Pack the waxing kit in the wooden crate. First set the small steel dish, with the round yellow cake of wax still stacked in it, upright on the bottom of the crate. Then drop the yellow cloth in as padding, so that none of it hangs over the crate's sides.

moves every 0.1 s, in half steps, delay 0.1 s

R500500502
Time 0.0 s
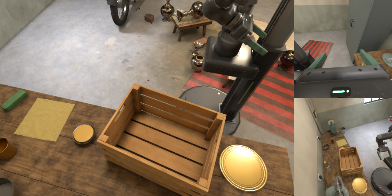C554 R610615390583543463463491408110e615537469

R484502500500504500500
R460508496500510500500
R432514492502518500500
R409518488502524500500
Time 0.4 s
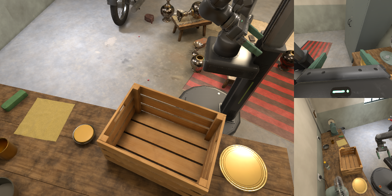C554 R604616389581543459458492410110e613537467

R395520486502526500500
R389522485502528500500
R389524485502528502500
R389524485502530502500
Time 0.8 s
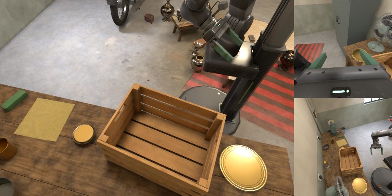C554 R581621386571544444441493419110e604538461

R389522485502530500500
R389522487502530500500
R387522486502528500500
R387522486500528500500
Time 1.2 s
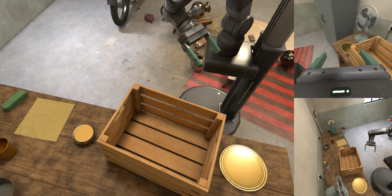C554 R557626382557545431425494434110e592541456

R387522484500530500500
R389520485502530500500
R389520487502530500500
R389522487502530500500
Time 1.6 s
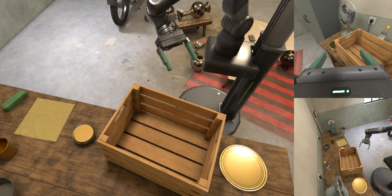C554 R535630379544545422414495449110e579546453

R389522487502530500500
R386520488502530500500
R386520488500530500500
R388520489500530500500
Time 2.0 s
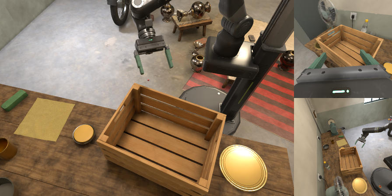C554 R507636376525547415405497471110e567552451

R389522487502530500500
R389522487502530500500
R391526487502530500500
R393532485500530500500
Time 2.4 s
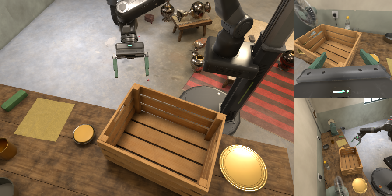C554 R482641373506548412400498491110e556560448

R395540484500528500500
R400548482500528500500
R406556479502526500500
R414562479502524500500
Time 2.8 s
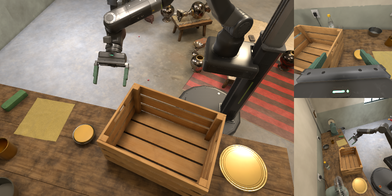C554 R460651370489548413401499512110e545571444

R423572476500522500500
R429580475500520500500
R440586472500518500500
R452592472500516500500
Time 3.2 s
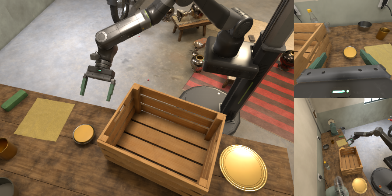C554 R442668364477549416404499526110e534586439

R464594472500514500500
R474592472500510500500
R484578475500506500500
R491558482500504500500
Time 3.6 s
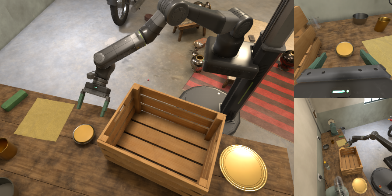C554 R435686359471550418406500534110e527604433

R497530491
R503510496
hold
hold
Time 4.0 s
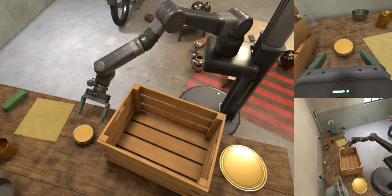C554 R434695357469550419406500535110e525611431

hold
hold
hold
R504494503
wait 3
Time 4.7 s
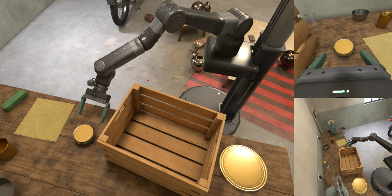C554 R434695357469550419406500535110e525610431

R495510483500504500500
R485522465500506500500
R481532451500504500500
R477532450500504500500
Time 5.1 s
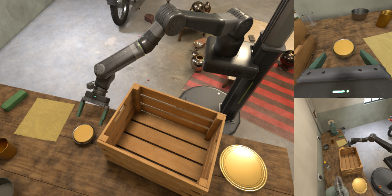C554 R432697353468550420407500537110e525615428

R481528455
R485520463
R488514470
R492512474
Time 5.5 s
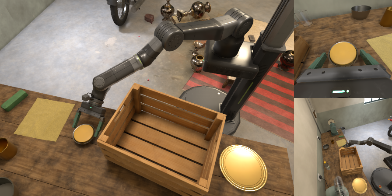C554 R428703344467551420408500539110e525630422

R496508487
hold
hold
R502496500
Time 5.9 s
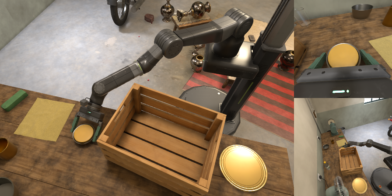C554 R426706339467550420408500539110e525636420

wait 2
R504498503500500500460
R504498503500500500460
R502496502500500502460
hold
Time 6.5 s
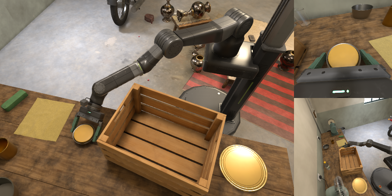C554 R426706339466550420408500539110e525636420

hold
R504498501498500500490
R504494501498500500490
R508474503500498500490
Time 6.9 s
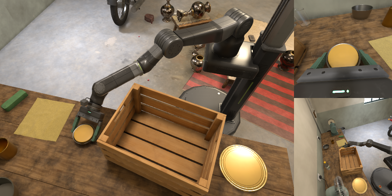C554 R426706339466550420408500539102e525636420

R511448506500494500500
R517416507500490500500
R521400509500488500500
R525388508500486500500
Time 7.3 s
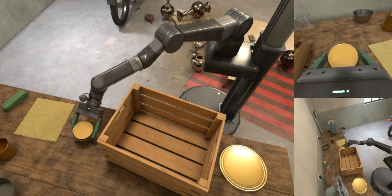C554 R428697340469550419406500535102e525628421

R529390507500484500500
R536392502500482500500
R543394499500480500500
R551396496500480500500
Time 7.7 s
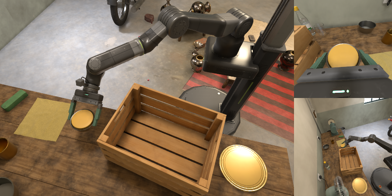C554 R434674341479550416403500525102e528611424

R560400491500478500500
R571408485500474500500
R582420480500470500500
R593434474500470500500
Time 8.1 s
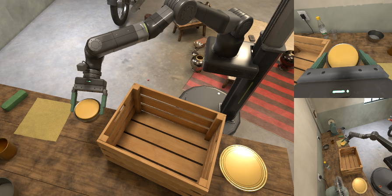C554 R444655340491550414401500511102e534597426

R600448469500468500500
R607464462500468500500
R609480460500468500500
R612490459498468500500
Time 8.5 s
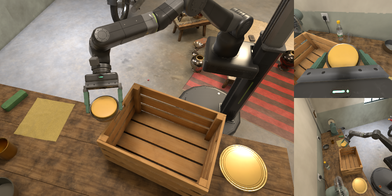C554 R466642333512550415401500486102e541588424

R609496460498468500500
R609500460500470500500
R611502463500470500500
R611504465500470500500
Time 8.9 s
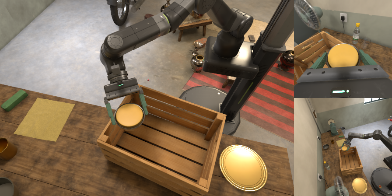C554 R490641324532550419407500463102e548583419

R609508464500472500500
R609510464500472500500
R608510468500472500500
R604512472500474500500
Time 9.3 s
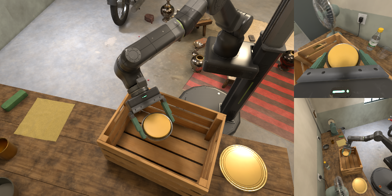C554 R510643316546550427415500447102e555581413

R597512475500478500500
R576512481500482498500
R551508488500488500500
R525504496500494500500
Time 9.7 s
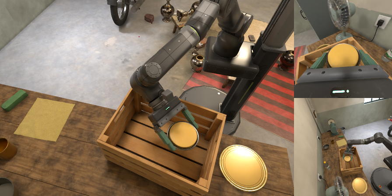C554 R532646310559550436427500432102e561581408

hold
hold
hold
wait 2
R507520495
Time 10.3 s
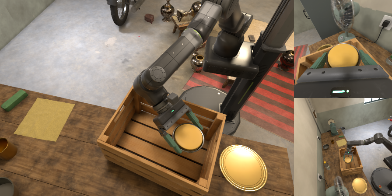C554 R536647309561550439429500429102e562581407

R510546487500502500500
R515572480500504500500
R518586478498506500500
R518598478
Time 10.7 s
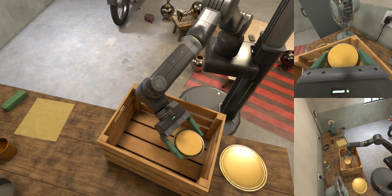C554 R538657306561550438429500430102e562585403

R515602480500504500500
R510604487
R507602495
R502596500
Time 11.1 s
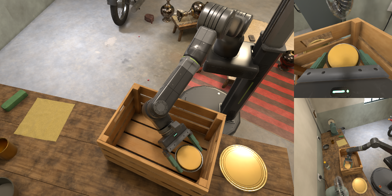C554 R541679302559550437427500432102e560596397

R500586502
R499564504
R502544502
R502528502
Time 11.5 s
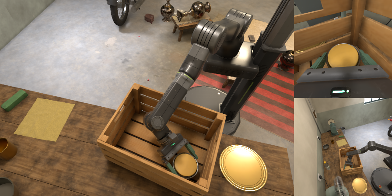C554 R541698301559550437427500432102e557608393

R502522502
R502512502
hold
hold
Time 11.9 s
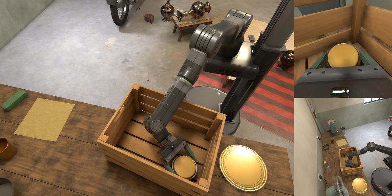C554 R541703301559550436427500432102e556612392

R502502502500500500510
hold
hold
hold
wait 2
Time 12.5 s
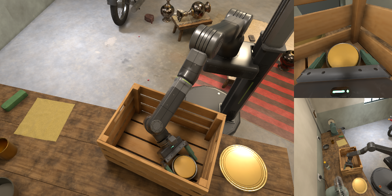C554 R541704302559550436427500432110e556612392

R500484502500502500500
R497460506502506500500
R493432509502512502500
R490408511500516502500
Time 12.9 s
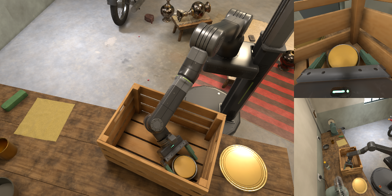C554 R541700302558550435425500434110e556609393

R484394514500518502500
R477390517502520500500
R470392522502522500500
R463396527502526500500
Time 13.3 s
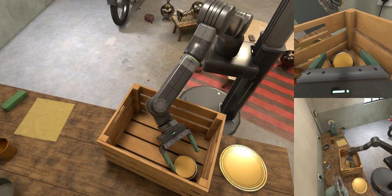C554 R537679304548551428417500445110e560590400

R453402531502528500500
R442410537502530502500
R430422544502532502500
R423432551502534500500
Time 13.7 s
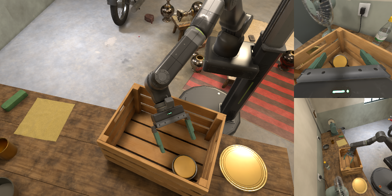C554 R528660310534552422408500460110e565574412

R417444554502534500500
R408454557502536500500
R406468560502536500500
R403478564502534500500
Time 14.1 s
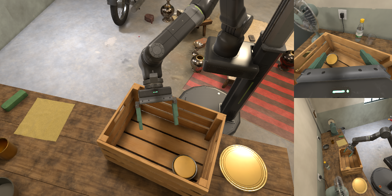C554 R511646320513553416401500485110e566565422

R401488564502534500500
R401494564502534500500
R403500564502534500500
R403506564502532500500
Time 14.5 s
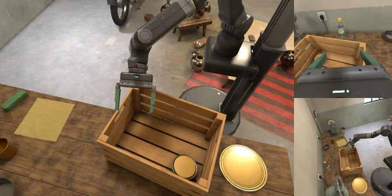C554 R486643336489555417401501514110e562564429

R403514564502532500500
R405520566502532500500
R407526564502532500500
R407530563502530500500
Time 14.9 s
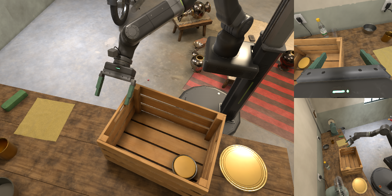C554 R464646349470556423407501537110e556567432

R409538563502530500500
R412542561502530500500
R416550560502528500500
R420556556502526500500
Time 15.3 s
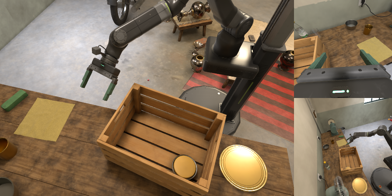C554 R444654363454557432418501557110e548574433

R422562557500526500500
R425566553500524500500
R429572552502522500500
R434576548502522500500
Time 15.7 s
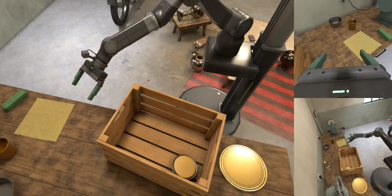C554 R426667375442558442430501571110e538585433

R438578545500520500500
R441578543500518500500
R452568537500516502500
R465548527500512502500
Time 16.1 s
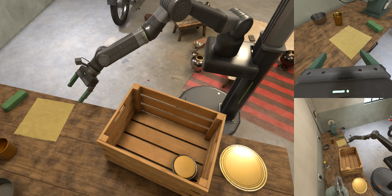C554 R413682383436559451440501580110e528601433

R481526515
R495510507502502500500
hold
hold
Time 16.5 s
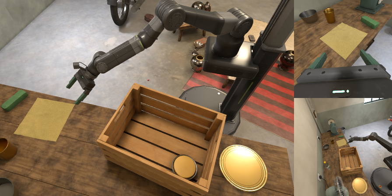C554 R406692388432559456445500584110e525609433

hold
R489512492495502505460
R474528484492504511460
R463546476492504515460
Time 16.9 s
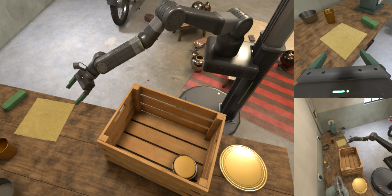C554 R405693388431557456446500584110e524611432

R460548472489504519460
R464550474492504515478
R471544479494502511500
R482534487
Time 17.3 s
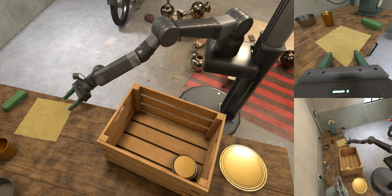C554 R397704382424547455448500586064e521630429

R489526492497500504500
R497512495
hold
hold
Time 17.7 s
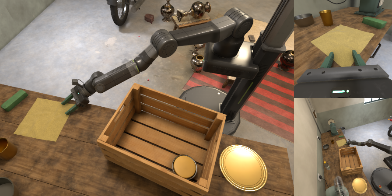C554 R393709380423543454449500586060e520643428

R504504501500500498490
R504504501500500498490
R504504501500500500490
hold
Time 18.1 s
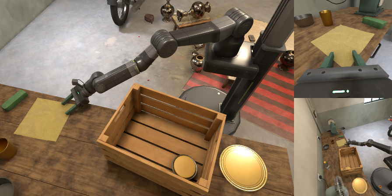C554 R393709379423543454449500586060e520643428

R504504503500500498490
R504504503500500498490
R504504503500500498490
R506504503502500498490
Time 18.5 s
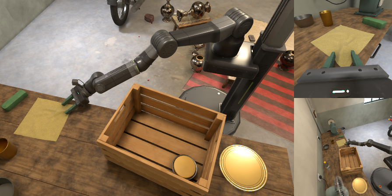C554 R393709379422543454449500586050e520643428

R506504503502500498490
R504504501500500498490
R504504503500500498490
R506504503500500500490
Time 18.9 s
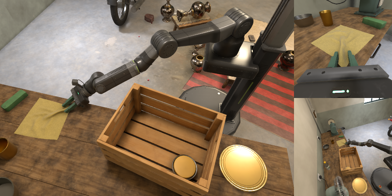C554 R393709379423543454449500586030e520643428

R506504503500500500490
R506504503500500498490
R504504503500500498495
R504504503502500498495
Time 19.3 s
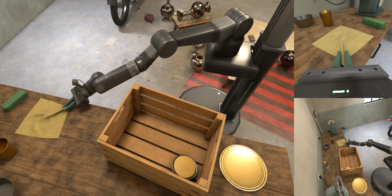C554 R393709379422543454449500586011e520643428

hold
hold
hold
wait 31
R506500503
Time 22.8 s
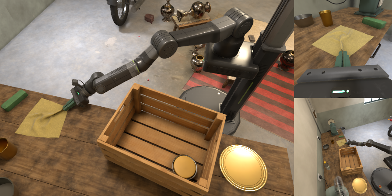C554 R393709379422543454449500586003e521643428

R506482503500498498500
R506456503
R508424503500496498500
R512408500
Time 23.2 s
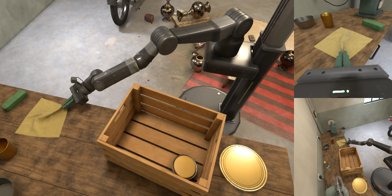C554 R393704379423544453448500586003e520639428

R512398500502496498500
R514396498502494498500
R514396498502494498500
R517396497500494498500
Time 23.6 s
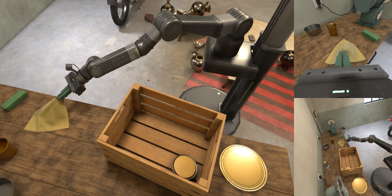C554 R396682379425545451445500584003e523620429

R519396493500494498500
R521396493500494498500
R526398492502494498500
R526398490502494498500
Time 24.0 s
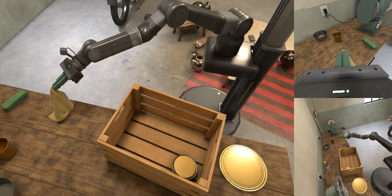C554 R399663378428547449442500581003e527605431

R528398488500494498500
R530400487500492498500
R535400485502492498500
R539402484502492498500
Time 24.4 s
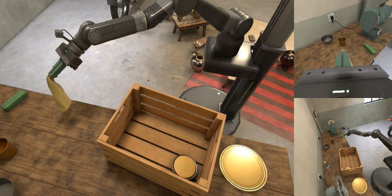C554 R405639374432548445437500578003e533593432

R543404482500492498500
R544408480500492498500
R544414476500492498500
R544422478500492500500
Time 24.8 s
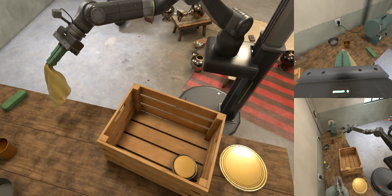C554 R414619370436550442433500574003e540582433

R537440483500494500500
R528458488
R515480494500498500500
R506490499
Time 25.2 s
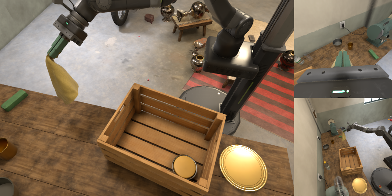C554 R421608366438550440431500572003e545576433

hold
hold
R526492492502496498500
R550486479502490498500
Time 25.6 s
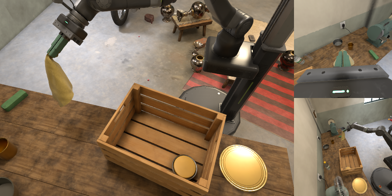C554 R421607366438550440430500572003e546576433

R574478469502484498500
R589474463505482497500
R600472457505480495500
R602472455505480497500
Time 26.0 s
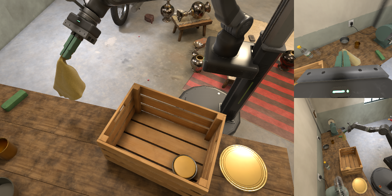C554 R437603358447553434422500563003e554568434

R600472455505478497500
R600470457507478497500
R602472457507478495500
R604474455505478495500
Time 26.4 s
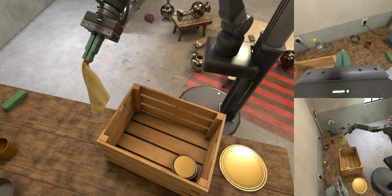C554 R459597349459557429413499550003e565559434

R602484455505478497500
R602496457507478497500
R602512457507476497500
R600524459506476499500
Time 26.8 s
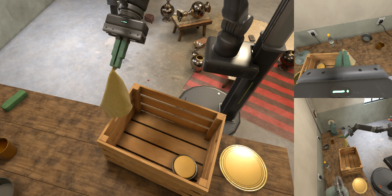C554 R481595339472561426406500535003e574554434

R593536460506476499500
R589548463507478497500
R580560468507480497500
R573566471504480499500
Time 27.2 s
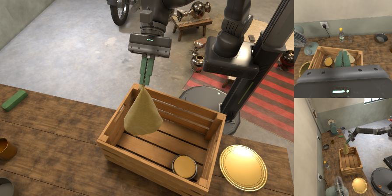C554 R500605330486565426402500519003e581552433

R565572476504482499500
R558578479504484499500
R552584480504486499500
R545588483504486499500
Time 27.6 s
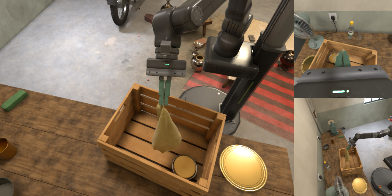C554 R514621324495568427400500506003e583553429

R539588486504488501500
R534588489504490501500
R532590491504490501500
R530592490504490501500
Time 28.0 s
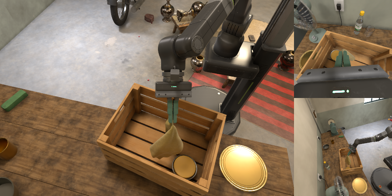C554 R521639321501570428400500498003e581557423

R528592492504492501500
R526590492504492499500
R526588492502492500500
R526584492502492500500
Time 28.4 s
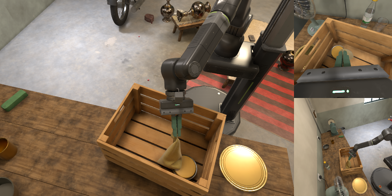C554 R528661318506572431400500491003e578563415

R521566495502494500500
R515546496502496500500
R508522501
R502506502500498500500
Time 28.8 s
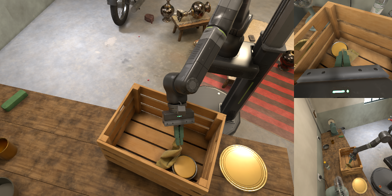C554 R531675317509573432401500487003e575569409

R500498502
hold
R502498500500500500540
R502498502500500500540
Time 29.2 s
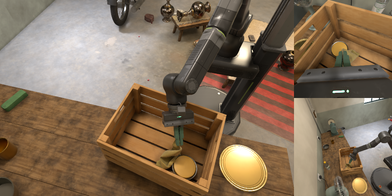C554 R531675317509573432401500486003e575570409

R502498502500500500540
R502498502500500500540
R502498502500500500540
R500498502500500500540
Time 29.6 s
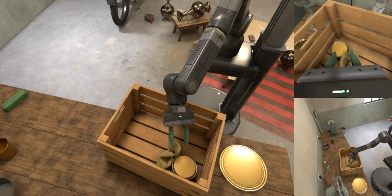C554 R532675317509573432401500486044e575570409

R500498502500500500540
R502498502500500500535
hold
hold
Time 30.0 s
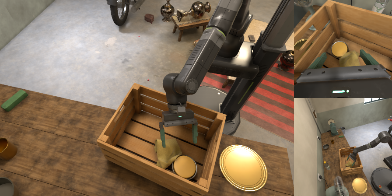C554 R531675317509573433401500486110e575570409

R500498502
R498482514
R497462530
R497440548
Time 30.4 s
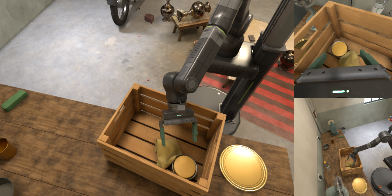C554 R531672319509573433401500486110e575569410

R495426560
R492416566
R492414568
R492418566
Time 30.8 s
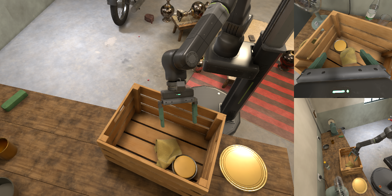C554 R530656331509573432401500486110e579558422

R493424560
R495440548
R497456534
R499478518
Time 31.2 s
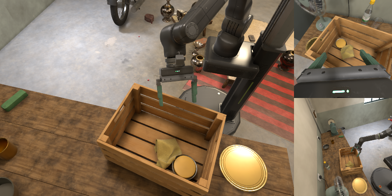C554 R528643342509573432401500486110e584550434

R501492506
hold
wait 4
R500500502
hold
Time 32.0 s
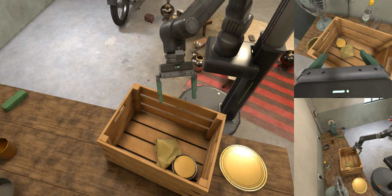C554 R528640344509573433401500486110e585549436

hold
R502498502
hold
hold
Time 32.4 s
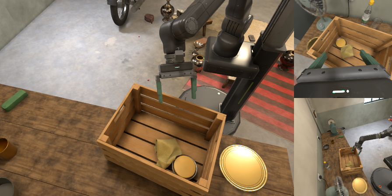C554 R528640344509573433401500486110e585549436

hold
hold
hold
hold
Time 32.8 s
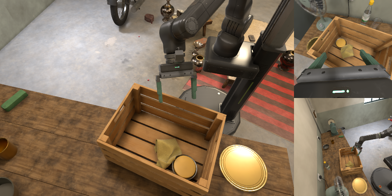C554 R528640344509573433401500486110e585549436

done
